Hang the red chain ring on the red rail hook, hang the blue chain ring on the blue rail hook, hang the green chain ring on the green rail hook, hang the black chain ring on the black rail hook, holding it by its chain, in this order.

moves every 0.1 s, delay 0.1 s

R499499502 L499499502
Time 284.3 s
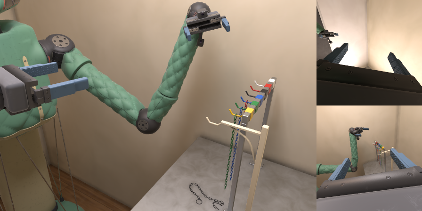C528 R454550380572507569569497428110e340645365 L535554472503507400597476501110e481663524

L499499502500501499500
L499500502500503497500
L500502503499506494500
L500505504499510491500
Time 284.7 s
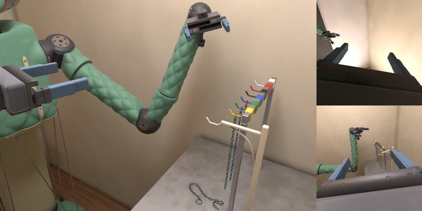C528 R454551380572507569569498428110e340645365 L534555472500507400596474498110e481664524

L501509505499515487500e505500511
R500498502 L502513505499519482492e512501527
L503517507496518476500e511504529
L505521508493515471490e509509533
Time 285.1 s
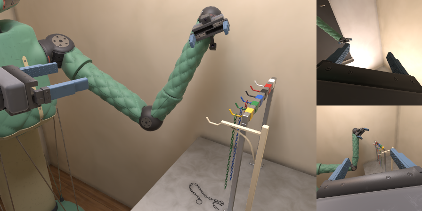C528 R454551380572507569569498428110e340645365 L535560473480508402586454478102e484664530

L505523506490511467500e505513531
L505523505488507466490
R498498501 L505524502487503466500
L504523500487501466490
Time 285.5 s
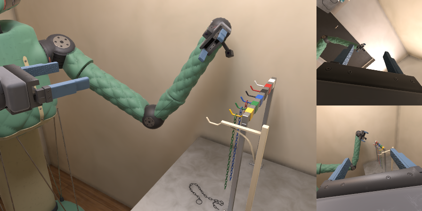C528 R454550381572507569569497428110e340645365 L538569475470507405556421476082e486669542

L503524499487498465500
L503523499487496465489
L504523499488495466500
L504523498489493466489e482524500
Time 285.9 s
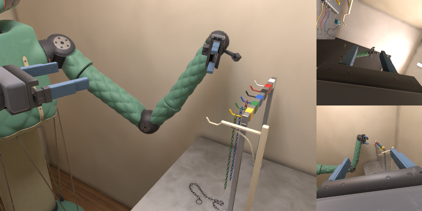C528 R454550380572507569569498428110e340645365 L540580475475503403505400496061e481678545

L504522497490490467500
L504522496491487466492
L506521498493484467500
L507521498495482468500
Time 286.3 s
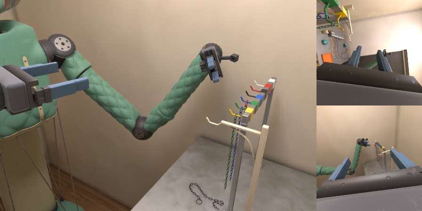C528 R454550380572507569569498428110e340645365 L542590473491498400458410506042e473688547

L509519499499479470500
L511518500502476473500e478523507
L513517501507474476500e481520509
L514517502511472478500e485516511
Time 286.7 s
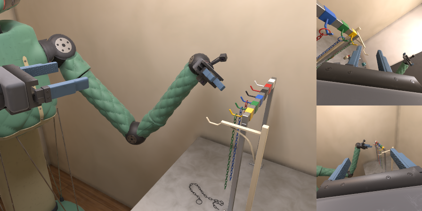C528 R454550380572507569569497428110e340645365 L547599473521496402425435486042e464699551

L515515505516473483500e494508512
L515516506521474487500e502501510
L515515507526476492500
L515515508529479498500
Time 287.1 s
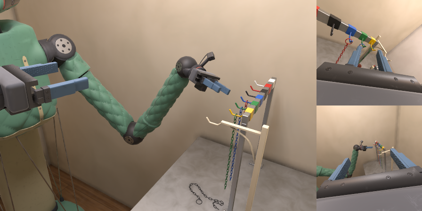C528 R454550380572507569569498428110e340645365 L553606474556511418426463444042e461703557

L514514509530483503500
L512512510529488507500
L509510509525493509500
L507507508521496509500
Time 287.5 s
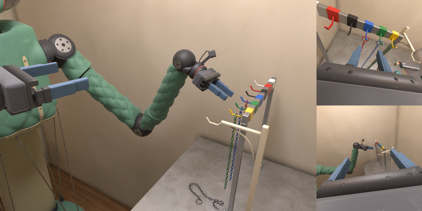C528 R454550380572507569569498428110e340645365 L558612477570539440440486421042e472694562

L504505506515497507500
L502502505510498504500
L500500502505499502500
hold
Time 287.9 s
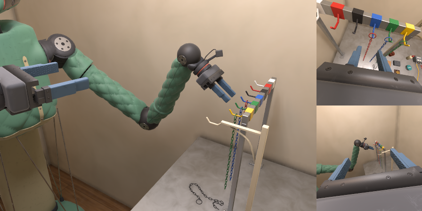C528 R454550380572507569569498428110e340645365 L561614479568558455445499416042e480684563

L499498501
hold
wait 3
L499497501
hold
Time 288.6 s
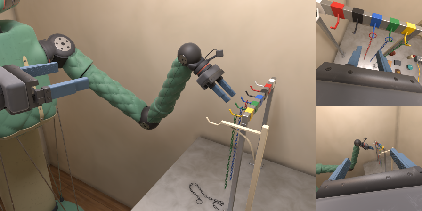C528 R454550380572507569569498428110e340645365 L561615479568559456445500416042e481684563

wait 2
R499498501
R499497501
R499495501e505496502 Le497499496
R499492501e505494502 L498499501e495498497
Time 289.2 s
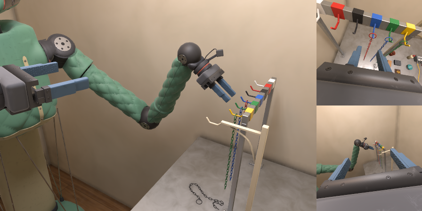C528 R454550380572507569569498428110e340645365 L561614479568559456445500416042e481683563

R498489501e504491502 L498499501e494497500
R498487501e504489502 Le494496501
R499484501e505486502 Le494494502
R499482501e505484502 L499499501e493493502
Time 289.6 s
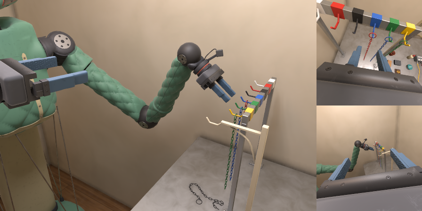C528 R454546380572507569569498428110e340641365 L561614479568559456445500416042e479682564

R499481502e505483502 Le492492503
R499479501e505481502 Le491491503
R499478501e505480502 Le490490504
R498477501e505478502 Le490490504
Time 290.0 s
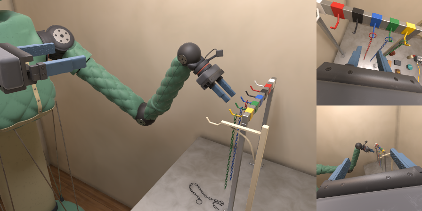C528 R454539380572507569569498428110e340634365 L561614479568559456445500416042e476679566

R498476501e505478502 L499499501e490489503
R499476501e505478502 Le490489503
R499475501e505477502 Le490488503
R499476502e505478502 Le491488503
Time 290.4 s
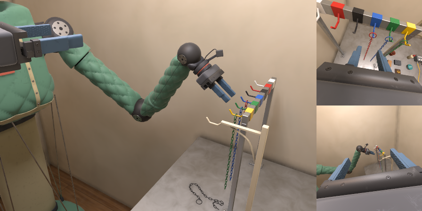C528 R454530380572507569569497428110e340625365 L561614479568559456446500416042e471675569

R499476501e505478502 Le491488503
R499478501e505479502 L499498501e491487502
R499479501e504480502 Le491487502
R498481501e504482502 Le492488501
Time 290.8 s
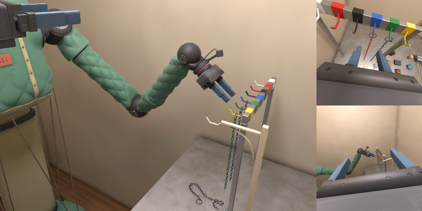C528 R454521380572507569569498428110e340615365 L561615479568559456445500416042e467671572

R498482501e505484502 Le493489500
R499484501e506486502 L499498501e495490499
R499486501e506488502 Le496491499
R499488501e505490502 Le497492498
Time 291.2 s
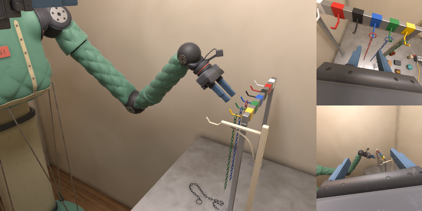C528 R454514380572507569569498428110e340609365 L561614479568559456445500416042e463667574

R499491502e505493502
R499494502 L499497501
hold
hold
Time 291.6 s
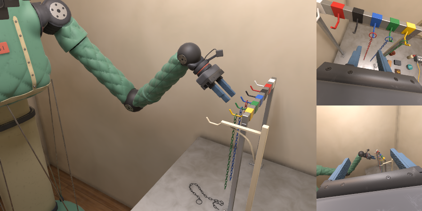C528 R454511380572507569569498428110e340606366 L561614479568559456445500416042e462665575

hold
L503499499
L507500495
L513501489
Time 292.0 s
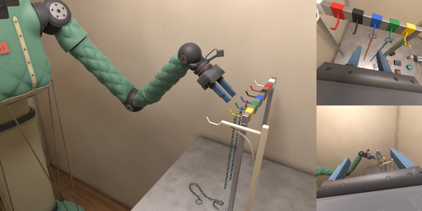C528 R454510380572507569569498428110e340605365 L562615479568559456445500416042e462665575

L519502485
L522504483500500501500
L521503484
R498498501 L515501489
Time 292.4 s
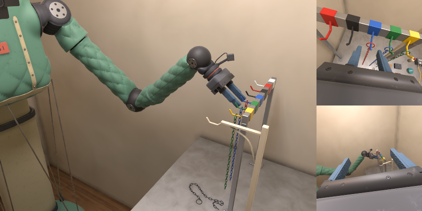C528 R454511380572507569569498428110e340605365 L570616472567560456445500416042e465662570

L509498494
hold
L500498501
hold
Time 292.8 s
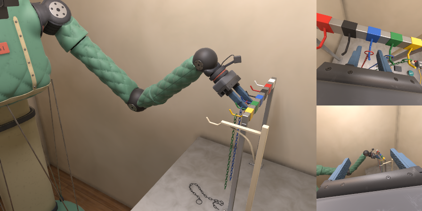C528 R454510380572507569569497428110e340605365 L574617469567560456445500416042e467660567

hold
L499499500499500500497
hold
L499498501
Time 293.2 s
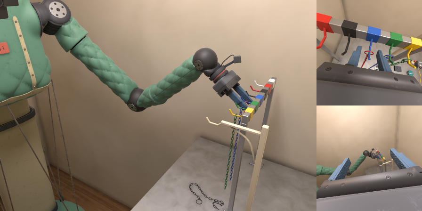C528 R454510380572507569569498428110e340605365 L574617469567560456445499416041e467660567

L499498502500500500497
L499498502
L499498501500500500497
hold
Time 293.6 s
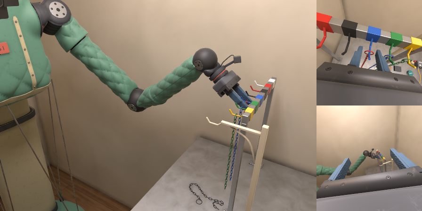C528 R454510380572507569569498428110e340605365 L574617469567560456445499416033e467660567

L499498501500500500497
hold
L499498501500500500497
hold
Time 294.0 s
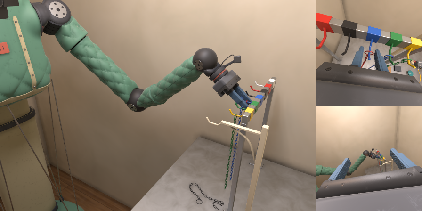C528 R454510380572507569569498428110e340605365 L574617469567560456445499416027e467660567

L499499501500500500497
hold
L499499501500500500497
hold
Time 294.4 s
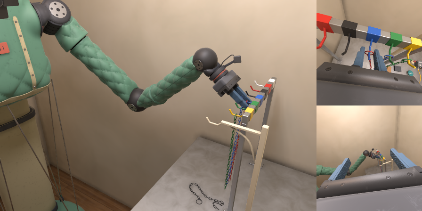C528 R454510380572507569569498428110e340605365 L574617469567560456445499416025e467660567

L499499501500500500497
L499499501500500500497
L499498501501500501500
L498497502503500504497
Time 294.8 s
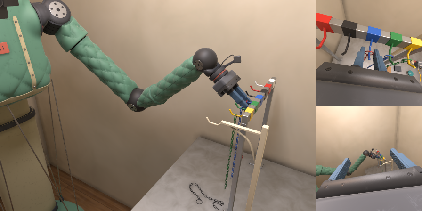C528 R454510380572507569569498428110e340605365 L574617469567560456445500416024e467660567

L496496503505500508500
L494494504507500510500
L493494505508500511500
L493494505507500511500
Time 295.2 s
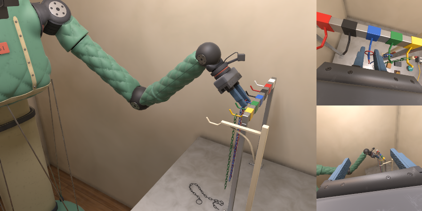C528 R454510380572507569569498428110e340605365 L572616470560570461445500416024e470656564

L493493506505500508500
L492491506502500504500
L491489507
L490486508
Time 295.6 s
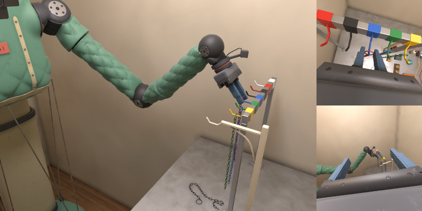C528 R454510380572507569569498428110e340605365 L569613472553578465445500416024e474652562

L489486512
L490489515
L496492518
L503495521
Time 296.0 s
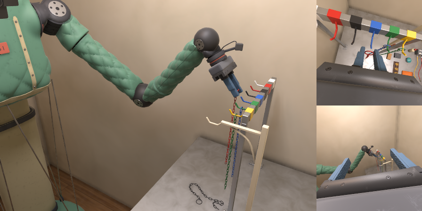C528 R454510380572507569569497428110e340605365 L566609477553578465445500416024e474652564

L512497527
L518499531
L521499533
L520498532
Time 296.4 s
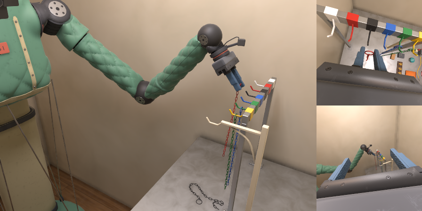C528 R454510380572507569569498428110e340605365 L571608488552578465445499416024e476652571

L517499525
L514500516
L511502508501500500500
L509501503
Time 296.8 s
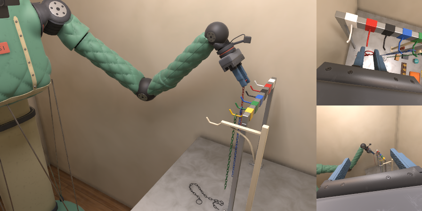C528 R454510381572507569569497428110e340605365 L579609497552578465445499416024e477650577

L505500500
hold
hold
hold
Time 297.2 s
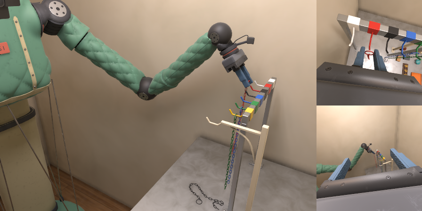C528 R454511380572507569569498428110e340605365 L581610497552578466445500416024e478649577

L498498501
hold
L498498500
hold
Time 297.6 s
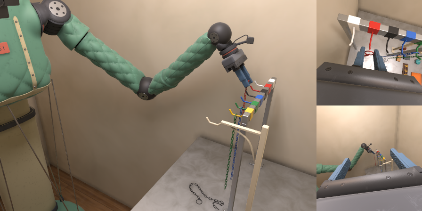C528 R454510381572507569569497428110e340605365 L581610497552578466445500416024e478649577

hold
hold
L501501498
L505504496
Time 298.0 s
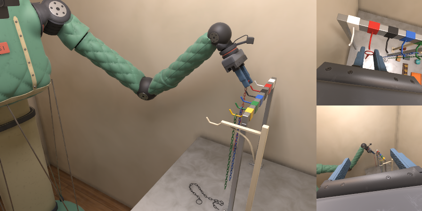C528 R454510380572507569569498428110e340605365 L581610497552578466445500416024e478649577

L508508494
L509510494
L508509495499500498500
L506505496497499496500
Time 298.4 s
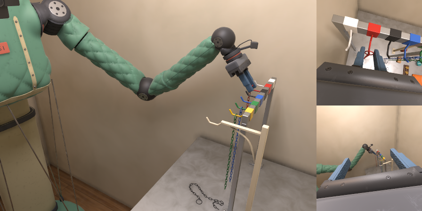C528 R454510380572507569569498428110e340605365 L585614494552578466445500416024e478649576

L505503496494500492500
L505501496493500489500
L504502497494500490500
L502500498496500494518
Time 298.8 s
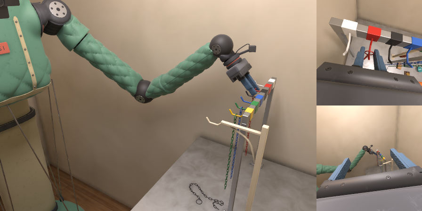C528 R454510380572507569569498428110e340605365 L587616493560570461446500416024e475653577

L500500499498500497500
hold
hold
hold
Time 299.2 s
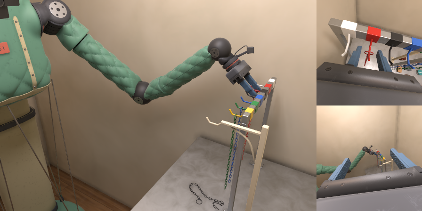C528 R454510380572507569569498428110e340605365 L588617492564565459446500416042e472655577

hold
L494497504499500499500
L489495507499500498500
L482494512498500497500
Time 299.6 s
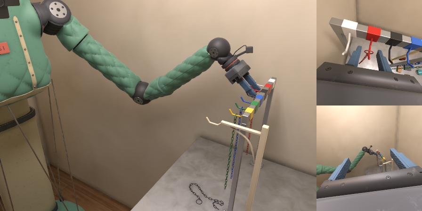C528 R454510380572507569569498428110e340605365 L587616493564564458446500416042e472656578

L476493515497500496500
L475494512498500497500
L476494504498500497500
L478496490
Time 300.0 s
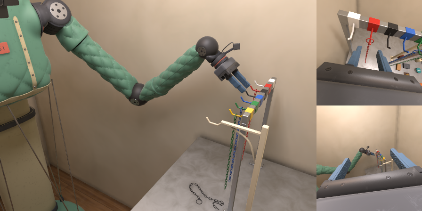C528 R454510381572507569569497428110e340605365 L578614498567560457446500416042e467661584

L478499478
L476500467
L472500460
L469500456e492504464
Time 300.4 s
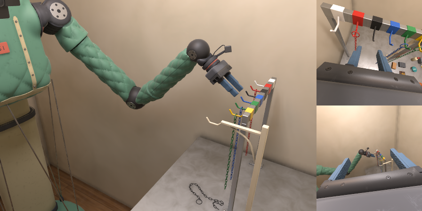C528 R454510380572507569569498428110e340605365 L569614488568559456446500416042e464664580

L469499456
L474499463
L481500469
L494501476
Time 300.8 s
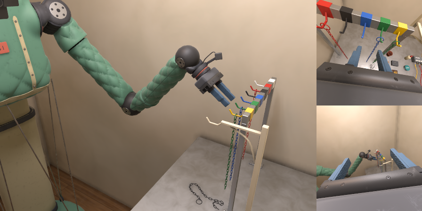C528 R454510380572507569569498428110e340605365 L558615470568559456446500416042e460666568

R500498502 L505502480
L516502484
L522503485
L520502489
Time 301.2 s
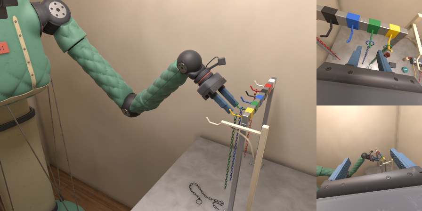C528 R454510380572507569569498428110e340605365 L561616461568559456446500416042e461665561

L513499493
L505498498
hold
hold
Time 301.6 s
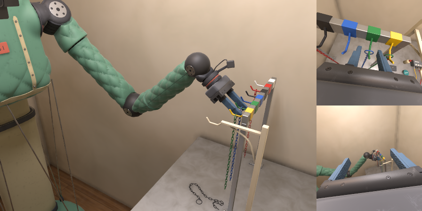C528 R454511380572507569569498428110e340605365 L566617458568559456446500416042e463662558

hold
L500499501
hold
L501499501
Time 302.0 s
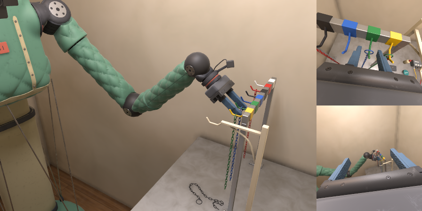C528 R454510380572507569569498428110e340605365 L566617458568559456446500416042e463662558

L501499501
hold
hold
L500498502500500500497
hold
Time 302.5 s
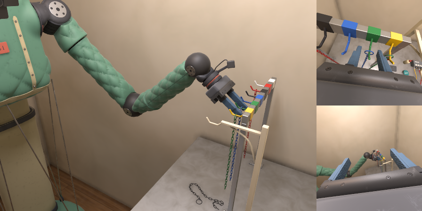C528 R454510380572507569569498428110e340605365 L566617458568559456446500416042e463662558

hold
L499499501500500500497
hold
L499499501500500500497
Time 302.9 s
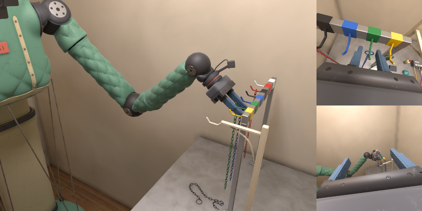C528 R454510380572507569569498428110e340605365 L567617458568559456446500416036e463662558

hold
L499498502500500500497
hold
L500498502500500500497
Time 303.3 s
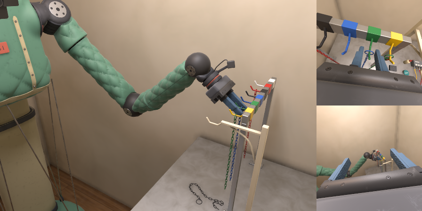C528 R454510380572507569569498428110e340605365 L566617458568559456446500416030e463662558

hold
L500499501500500500497
L499499501
L499499501499500500497
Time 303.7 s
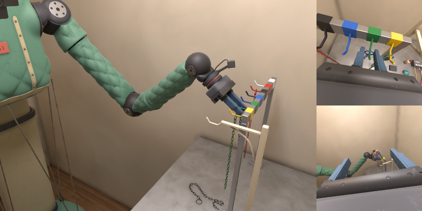C528 R454510380572507569569498428110e340605365 L567617458568559456446500416025e463661558

hold
L499499502500500500497
L499499502501500500497
L499498502501500502497
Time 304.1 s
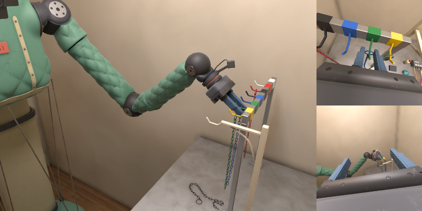C528 R454510380572507569569498428110e340605365 L566617458568559456446500416024e463662558

L498497502502500504500
L497496503505500508500
L496495504508501511500
L494495505508501512500
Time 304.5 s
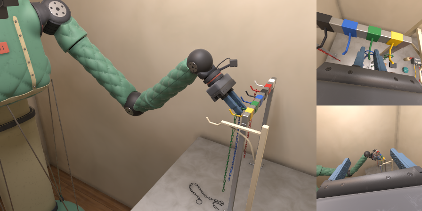C528 R454510380572507569569498428110e340605365 L566616459564564458446500416024e465660556

L493495506507500511500
L493494506505500508500
L493491506503500505500
L491488507
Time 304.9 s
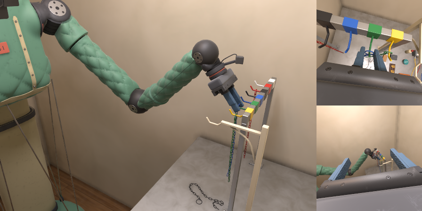C528 R454510380572507569569498428110e340605365 L563615460553578465445500416024e470654552

L489484509
L489485513
L491489517
L498493521
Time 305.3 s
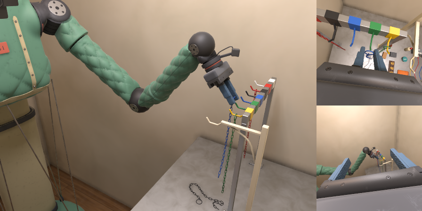C528 R454510380572507569569497428110e340605365 L559609464552578466445500416024e471653553

L506496523
L513498522
L514501518
L513502512
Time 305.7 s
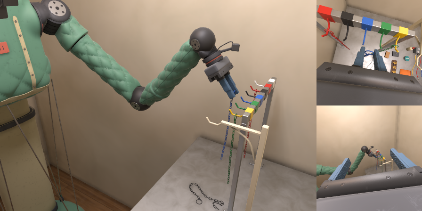C528 R454510380572507569569498428110e340605365 L562608473552578466445500416024e472653558

L511502505
L507500502
hold
L500498501
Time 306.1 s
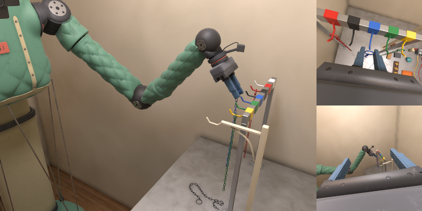C528 R454510380572507569569498428110e340605365 L566610475552579466445500416024e473652559

hold
hold
hold
L498498501
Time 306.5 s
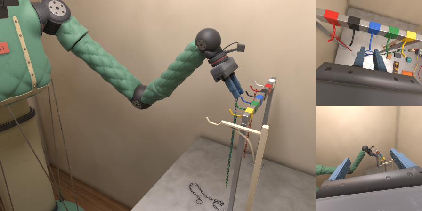C528 R454510380572507569569497428110e340605365 L567610475552578466445500416024e473652560

hold
L498498501
hold
hold
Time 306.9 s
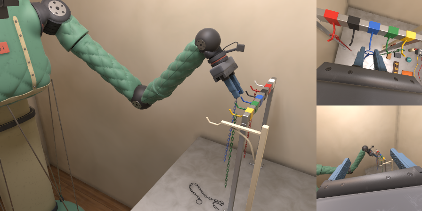C528 R454510380572507569569498428110e340605365 L566610475552578466445500416024e473652560

L502502499
L506505496
L508509495
L509510494500499499500
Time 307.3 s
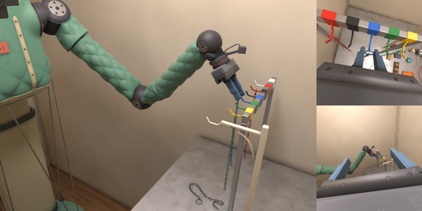C528 R454510380572507569569498428110e340605365 L568611473552579466445500416024e473652559

L509509495499499497500
L507506496497500495500
L507504496494500492500
L506502496493500490500
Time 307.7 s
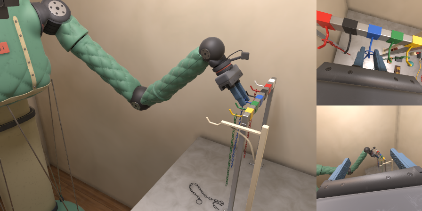C528 R454510380572507569569498428110e340605365 L572616471556575464446500416024e472653559

L504500498494500491500
L502501499495500493518
L501500500
hold
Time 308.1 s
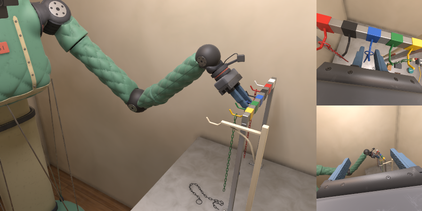C528 R454510380572507569569497428110e340605365 L574616470563566459446500416028e468658562

hold
hold
hold
L495497504500500499500
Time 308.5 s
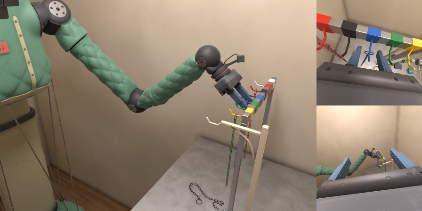C528 R454510380572507569569498428110e340605365 L574617469564565459446500416042e467659562

L490496507499500498500
L482494512498500497500
L476492515498500497500
L474493514498501497500
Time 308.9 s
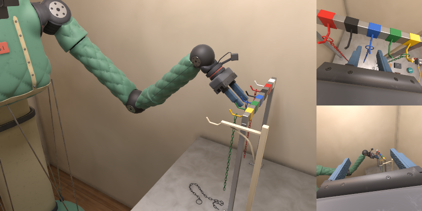C528 R454510380572507569569498428110e340605365 L570616472565563458446500416042e465661565

L477494507498501497500
L479497494
L479498481
L477501470
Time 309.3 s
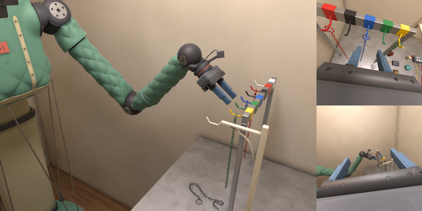C528 R454510381572507569569497428110e340605365 L559614473567559456445500416042e461665568

R499499500 L474502464
L476501465
L482500471
L494500477
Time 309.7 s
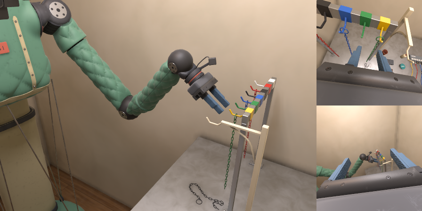C528 R454511380572507569570498428110e340605365 L550615459567560456445500416042e457667559

L506502481
R500498503 L517503483
L522503485
L519501489
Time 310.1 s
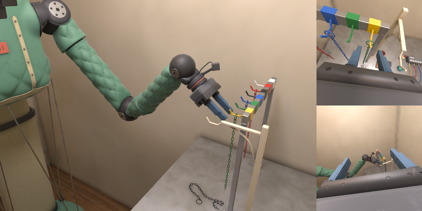C528 R454510380572507569569497428110e340605365 L554616450567560456445500416042e458665553

L512500494
L505498498
hold
hold
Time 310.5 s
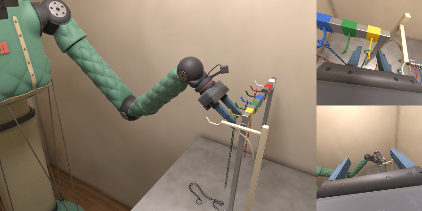C528 R454511380572507569569498428110e340605365 L559617447567560456445500416042e460662550

hold
hold
hold
L501499502
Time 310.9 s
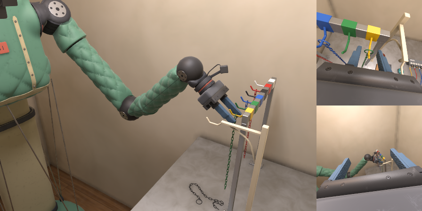C528 R454510380572507569569498428110e340605365 L558617447567560456445500416042e460662550

L501499503
L501499503
L500499502
hold
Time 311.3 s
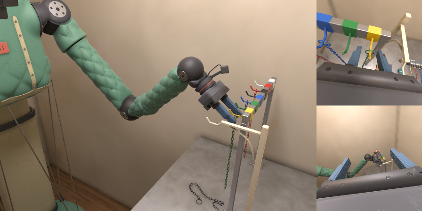C528 R454510380572507569569498428110e340605365 L559617447567560456445500416042e460662550

hold
L500499502500500500497
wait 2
L499498502500500500497
hold
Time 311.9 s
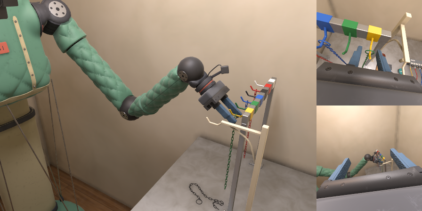C528 R454510380572507569569498428110e340605365 L559617447567560456445500416039e460662550

L500498501500500500497
L500499501
L500499502499500500497
L499499502
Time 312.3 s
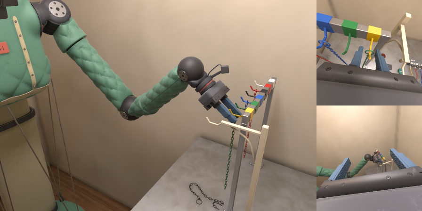C528 R454510380572507569569498428110e340605365 L559617447567560456445501416033e460662550

L499498502500500500497
hold
L500498502500500500497
hold
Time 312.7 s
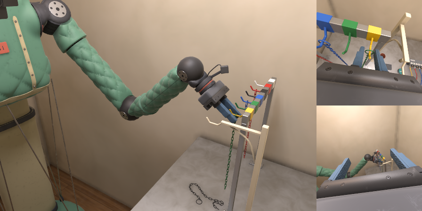C528 R454510380572507569569498428110e340605365 L559617447567560456445500416027e460662550

L500499502500500500497
hold
L500499501500500500497
L500499502500499501497
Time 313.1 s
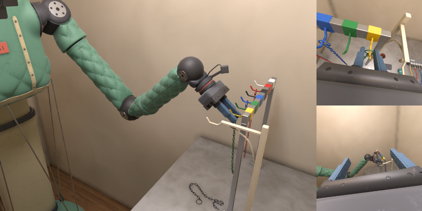C528 R454510380572507569569498428110e340605365 L559617447567560456445500416024e460662550

L499498502501499503497
L497497503504500506500
L495495504507500510500
L494493505508499512500
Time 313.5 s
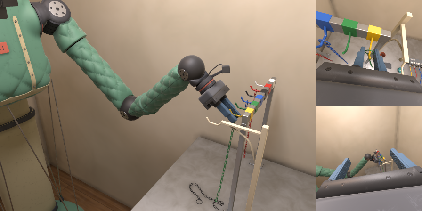C528 R454510380572507569569498428110e340605365 L558617447565564458446500416024e461661548

L494494505507500512500
L494494506505500509500
L493492507503500505500
L491488507
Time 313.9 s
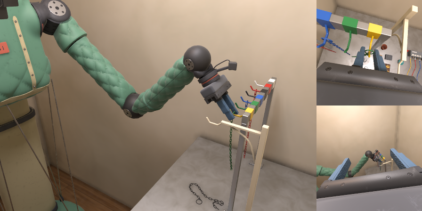C528 R454511380572507569569498428110e340605365 L556615449554577465446500416024e466655543

L490486509501500501500
L490486512
L490488516
L496492520
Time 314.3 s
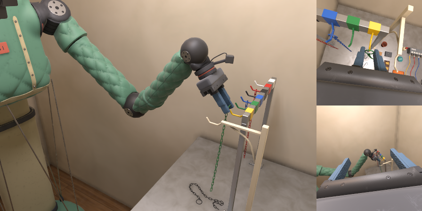C528 R454510380572507569569497428110e340605365 L552610452553578466446500416024e467654543

L504495523
L511498522
L514500520
L515501514
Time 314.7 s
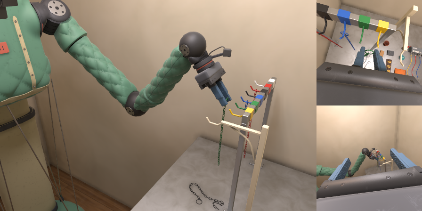C528 R454510380572507569569498428110e340605365 L553609460552578466446500416024e468655548

L513502508
L509501503
hold
L500498501
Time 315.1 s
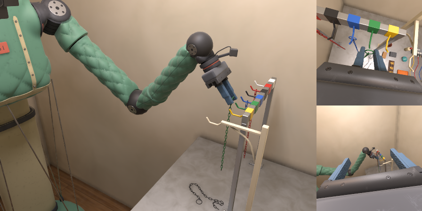C528 R454510380572507569569498428110e340605365 L559610463552578467446500416024e469654550

hold
hold
hold
hold
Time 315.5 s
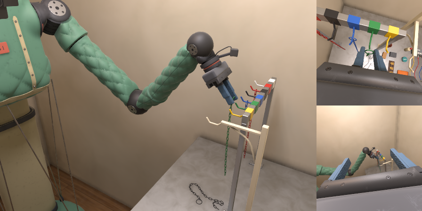C528 R454510380572507569569498428110e340605365 L559610463552578467446500416024e469654550

L499498501
L498498501
hold
hold
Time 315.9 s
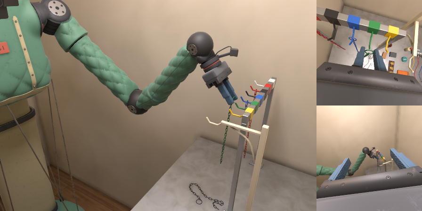C528 R454510380572507569569498428110e340605365 L559610463552578467446500416024e469654550

hold
L503501499
L507505497
L509509496
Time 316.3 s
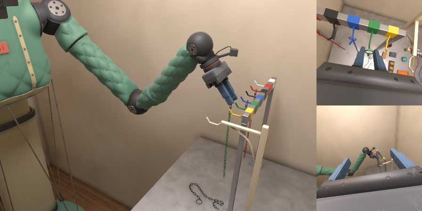C528 R454510380572507569569498428110e340605365 L559610463552578467446500416024e469654550

L510511495499500500500
L509509495498500498500
L508506496497500495500
L507503497495500492500
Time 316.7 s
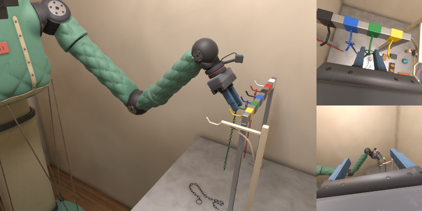C528 R454510380572507569569498428110e340605365 L563614461552578466446500416024e469654550

L507502497493500490500
L505502498493500490500
L503501499495500493518
hold
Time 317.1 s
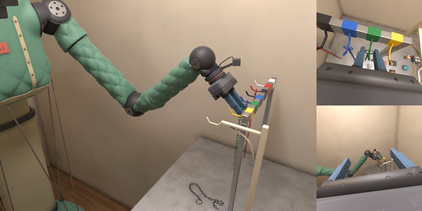C528 R454510380572507569569497428110e340605365 L566616458562567460446500416024e465659553

hold
L499499501500500499500
hold
hold
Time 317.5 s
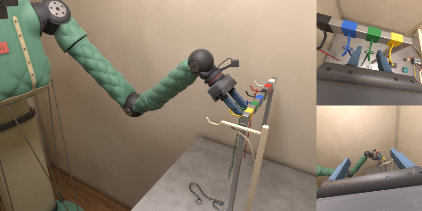C528 R454510380572507569569498428110e340605365 L566617458564565459446500416042e464660554

hold
hold
hold
hold
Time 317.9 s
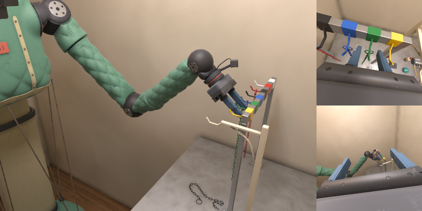C528 R454510380572507569569498428110e340605365 L566617458564565459446500416042e464660554

hold
hold
hold
hold
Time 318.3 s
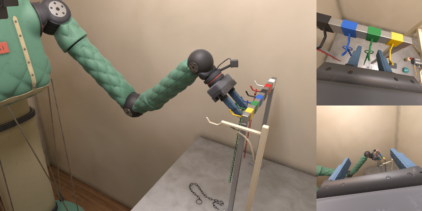C528 R454510380572507569569498428110e340605365 L566617458564565459446500416042e464660554

hold
hold
hold
hold
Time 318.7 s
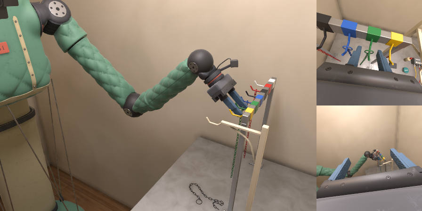C528 R454510380572507569569498428110e340605365 L566617458564565459446500416042e464660554

hold
hold
hold
hold
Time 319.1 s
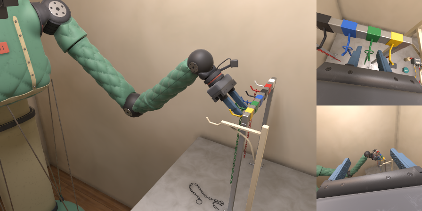C528 R454510380572507569569498428110e340605365 L566617458564565459446500416042e464660554

hold
hold
hold
hold
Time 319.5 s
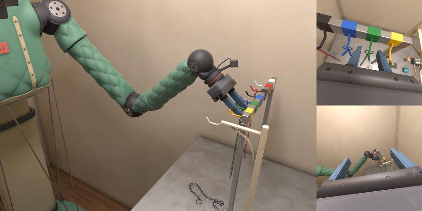C528 R454510380572507569569498428110e340605365 L566617458564565459446500416042e464660554

hold
hold
hold
hold
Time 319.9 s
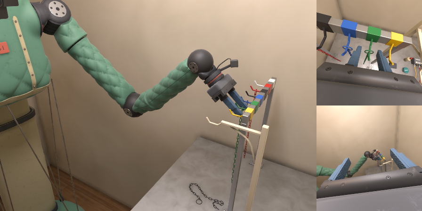C528 R454510380572507569569498428110e340605365 L566617458564565459446500416042e464660554

hold
hold
hold
hold
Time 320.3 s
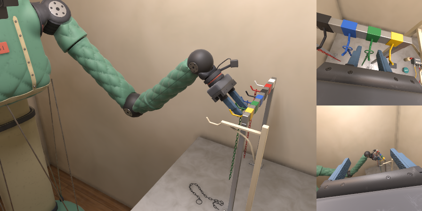C528 R454510380572507569569498428110e340605365 L566617458564565459446500416042e464660554

hold
hold
hold
hold
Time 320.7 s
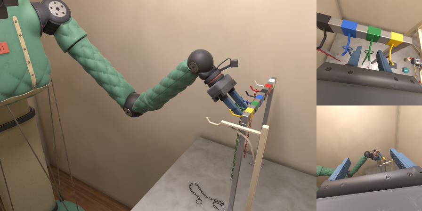C528 R454510380572507569569498428110e340605365 L566617458564565459446500416042e464660554

hold
hold
L496497504
L491496508499500499500
L483494513498500497500
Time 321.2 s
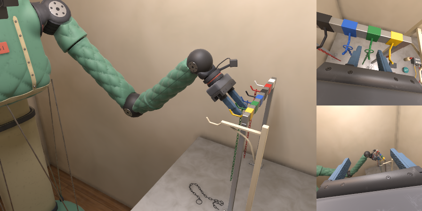C528 R454510380572507569569498428110e340605365 L566616458564565459446500416042e464660554

L477494517497500497500
L474497518498501498500
L474505517500502499497
L475517514502504501500
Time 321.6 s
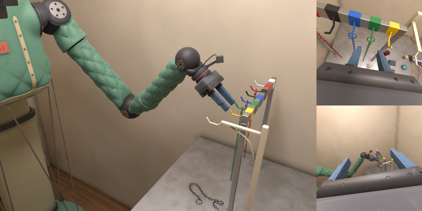C528 R454510380572507569569497428110e340605365 L557615464566561457446499416042e459665560

L475529512504505503500
L479540506504505505497
L482548501505506505500
L485554496505506505497
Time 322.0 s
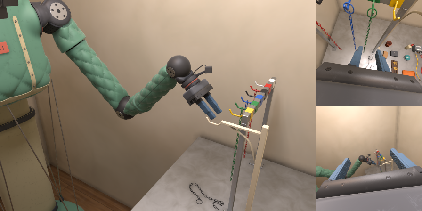C528 R454510380572507569569498428110e340605365 L546629468560566455440501420036e452672568

L486559493505507506500
L487561492505507506497
L488559492505507506500
L487560492504507506497
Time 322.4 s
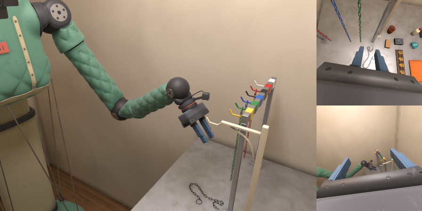C528 R454510380572507569569498428110e340605365 L541653465551574455432502427030e445677573

L487561492504507506500
L488559492504507505497
L489556492504507505500
L491547494503505503497e491505495
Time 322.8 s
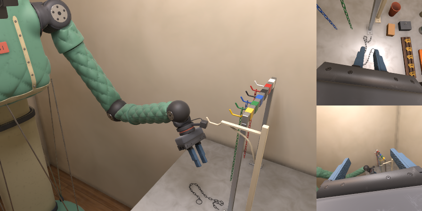C528 R454510380572507569569498428110e340605365 L536679461540580455425500434024e439681576

L493537496
L494524497
L496515499
L498506500
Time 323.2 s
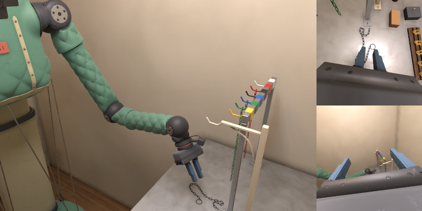C528 R454510380572507569569498428110e340605365 L534693459537582456423500436021e435683577

hold
hold
L500498501500500501500
hold
L500501501499500500500
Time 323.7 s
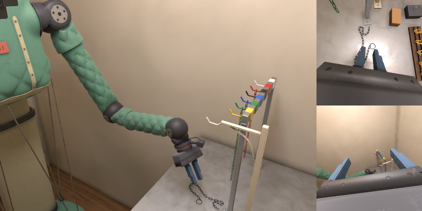C528 R454510380572507569569498428110e340605365 L533695459537582456423500436021e434683577

L500505500498500498500
L501511499495499496500
L502518497492498494500
L501524496492498493500
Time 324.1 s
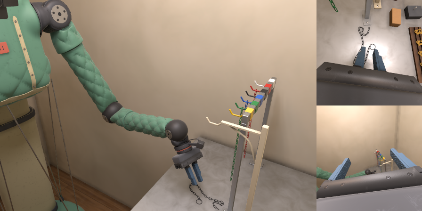C528 R454510380572507569569498428110e340605365 L534697458539580453423500436021e432684577

L501524496492498494500
L501519498494499495500
L500515499
L500511500
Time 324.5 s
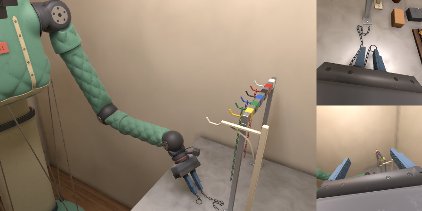C528 R454510380572507569569498428110e340605365 L534707456546571447425499434021e425688579

L500508501499500499500
L500506502
hold
hold
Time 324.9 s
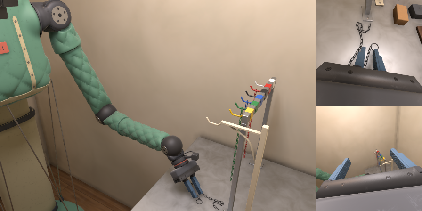C528 R454510380572507569569498428110e340605365 L535711456547570446425500434021e424688579

L499499501500500500494
hold
hold
L500499502500500500495
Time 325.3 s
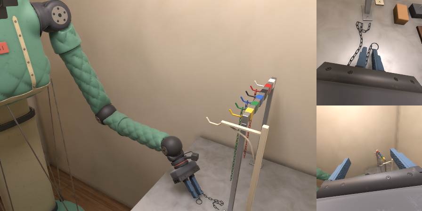C528 R454510380572507569569498428110e340605365 L534711456547570446425500434015e423688579

hold
L500499501500500500497
hold
L500499501500500501497
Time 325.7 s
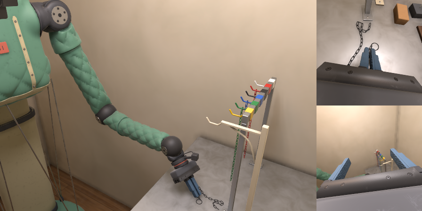C528 R454510380572507569569498428110e340605365 L534711456547570446425500434005e424688579

hold
hold
L500499501499500499504
hold
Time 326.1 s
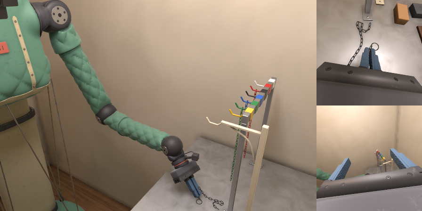C528 R454510380572507569569498428110e340605365 L535711456547570446425499434004e424688579

L499499501500500500500
hold
hold
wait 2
L500494501
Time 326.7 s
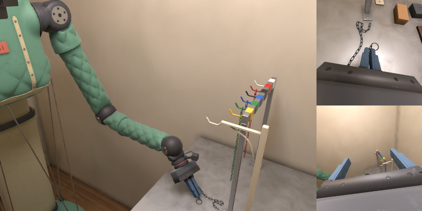C528 R454510380572507569569498428110e340605365 L534711456547570446425500434005e424688579

L500487501
L501476502500499500500
L501466503500497500500
L502454504500494500500
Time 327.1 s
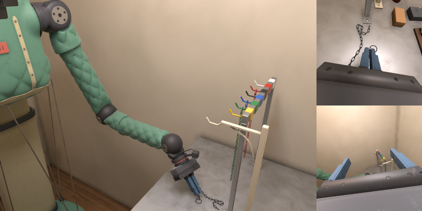C528 R454510380572507569569498428110e340605365 L535707456547570446425499434005e424688579

L504446506500492500500
L508440511500490500500
L511440515501489500500
L514440518501488500500
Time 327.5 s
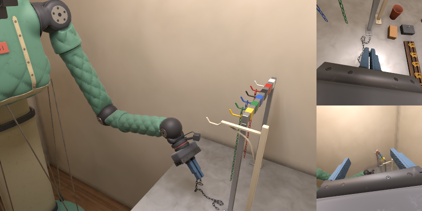C528 R454510380572507569569498428110e340605365 L536686458552570451432499426005e427687575

L516441521500489500500
L516443523500489500500
L518441524500489500500
L517442524500489499500
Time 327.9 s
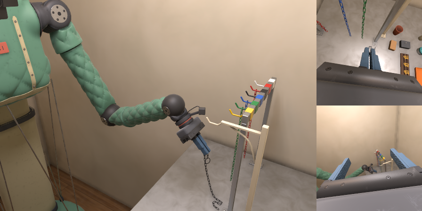C528 R454511380572507569569498428110e340605365 L542665465559570459443500418005e433683570

L518441524500489499500
L518444524500489499500
L519442524499488499500
L520444523499489498500
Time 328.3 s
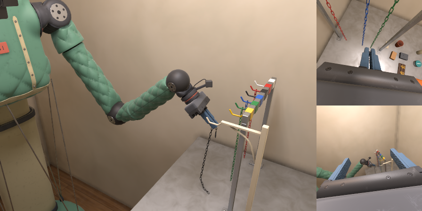C528 R454510380572507569569498428110e340605365 L549642474565570469457500410005e444677564

L522444522500489498500
L525447519500490498500
L527449517499491499500
L525458514
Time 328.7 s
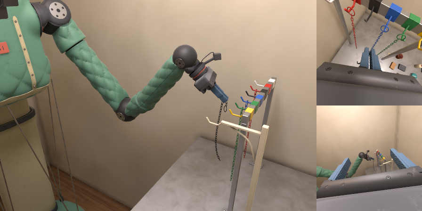C528 R454510380572507569569498428110e340605365 L559616484571568480473500404005e456668557

L520467510500498499500
L514477507
L508485505
L504492503
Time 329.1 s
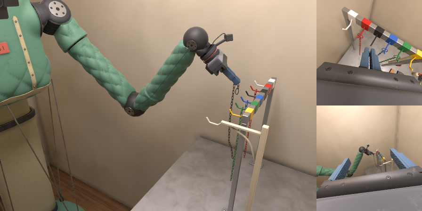C528 R454511380572507569569498428110e340605365 L568603488572567484478500402005e466659554

hold
hold
hold
hold
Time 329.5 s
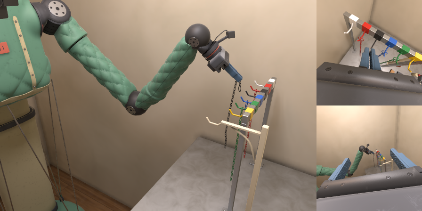C528 R454510380572507569569497428110e340605365 L569601489572567484478500402005e467658554

hold
hold
hold
hold
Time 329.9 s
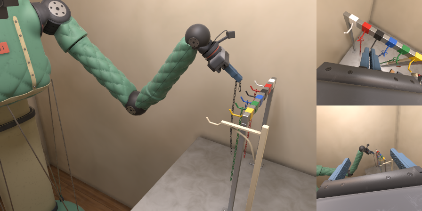C528 R454510380572507569569498428110e340605365 L569601489573567484478500402005e467658554

hold
hold
hold
hold
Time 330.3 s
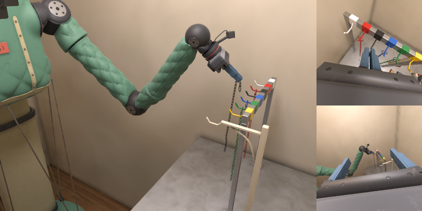C528 R454510380572507569569498428110e340605365 L569601489573567484478500402005e467658554

hold
hold
hold
hold
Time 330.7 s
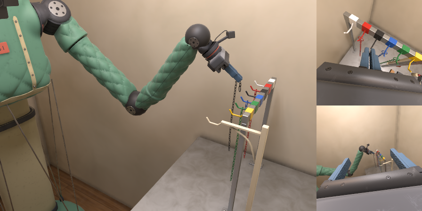C528 R454510380572507569569498428110e340605365 L569601489573567484478500402005e467658554

hold
hold
hold
hold
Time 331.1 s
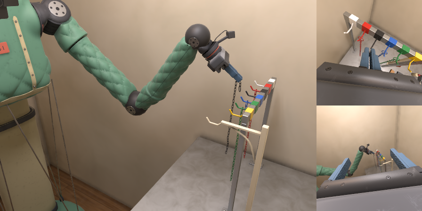C528 R454510380572507569569498428110e340605365 L569601489573567484478500402005e467658554

L502499496
L506500491
L509501491
L510500495
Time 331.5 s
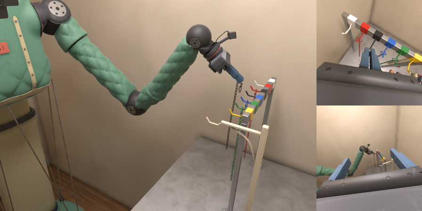C528 R454510380572507569569497428110e340605365 L571601487572567484478500402005e467657553

L510499497
L508499497
L507502495
L506504494
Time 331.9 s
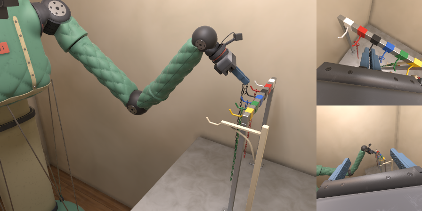C528 R454510380572507569569498428110e340605365 L575602484572567484478500402005e468655551

L504505494
L502506494
L500506494
L499506494
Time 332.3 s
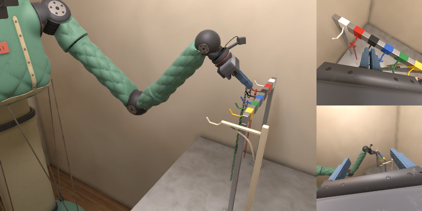C528 R454510380572507569569498428110e340605365 L577604482572567484478500402005e468655550

L498508494
L497510495
L497510497
L498508499
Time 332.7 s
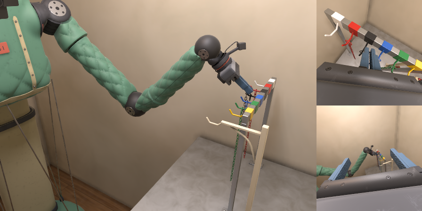C528 R454510380572507569569498428110e340605365 L577608478572567484478500402005e466656549

L499504500
hold
L499498501
hold
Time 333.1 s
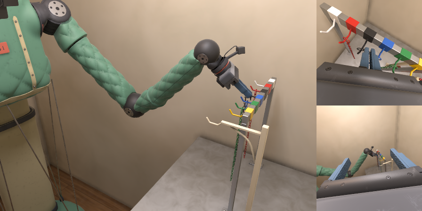C528 R454510380572507569569498428110e340605365 L576611477573567484478500402005e465658549

L499498501499500500510
L499498501499500500508
hold
hold
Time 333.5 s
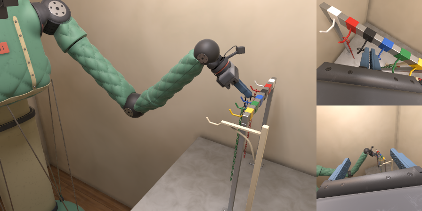C528 R454510380572507569569498428110e340605365 L576611477572567483478499402005e465658549

L499498502
L496496504
L492492507500500500503
L485486511
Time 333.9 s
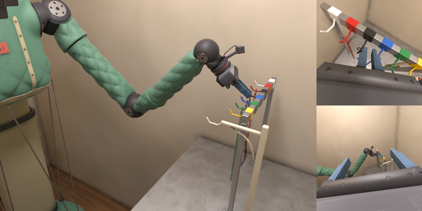C528 R454510380572507569569498428110e340605365 L576610478573567483478499402013e465658549

L478481516500500500514
L469481522
L463483527500500500510
L463485527
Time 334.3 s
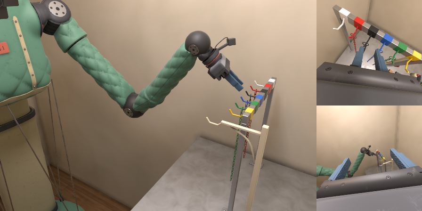C528 R454510380572507569569498428110e340605365 L567604483573567483478500403029e464659551

L467486524500500500503
L477491516
L486494510
L494497505
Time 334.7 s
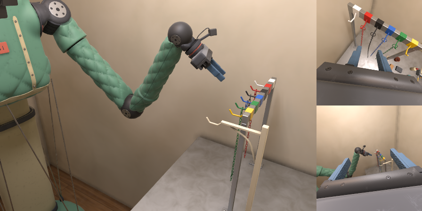C528 R454510380572507569569497428110e340605365 L554599492573566483477499403042e461663555

hold
L499499502
hold
hold
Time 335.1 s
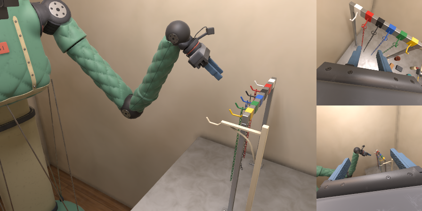C528 R454511380572507569569498428110e340605365 L552599493573567483478500403042e461663556

hold
hold
hold
hold
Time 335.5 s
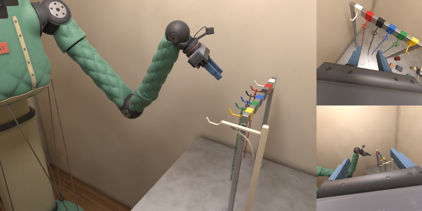C528 R454510380572507569569497428110e340605365 L552599493573567483478500403042e461664556

hold
hold
hold
hold
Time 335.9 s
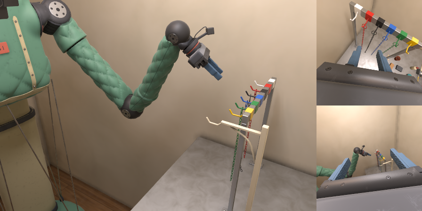C528 R454510380572507569569498428110e340605365 L552599493573567483478500403042e461664556

hold
hold
hold
hold
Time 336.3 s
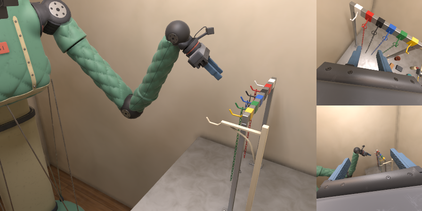C528 R454510380572507569569498428110e340605365 L552599493573567483478500403042e461664556

hold
hold
hold
hold
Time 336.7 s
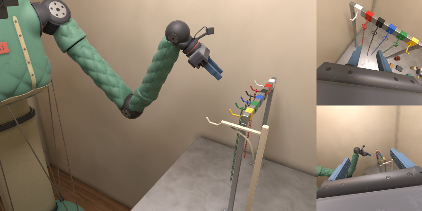C528 R454510380572507569569498428110e340605365 L552599493573567483478500403042e461664556

done
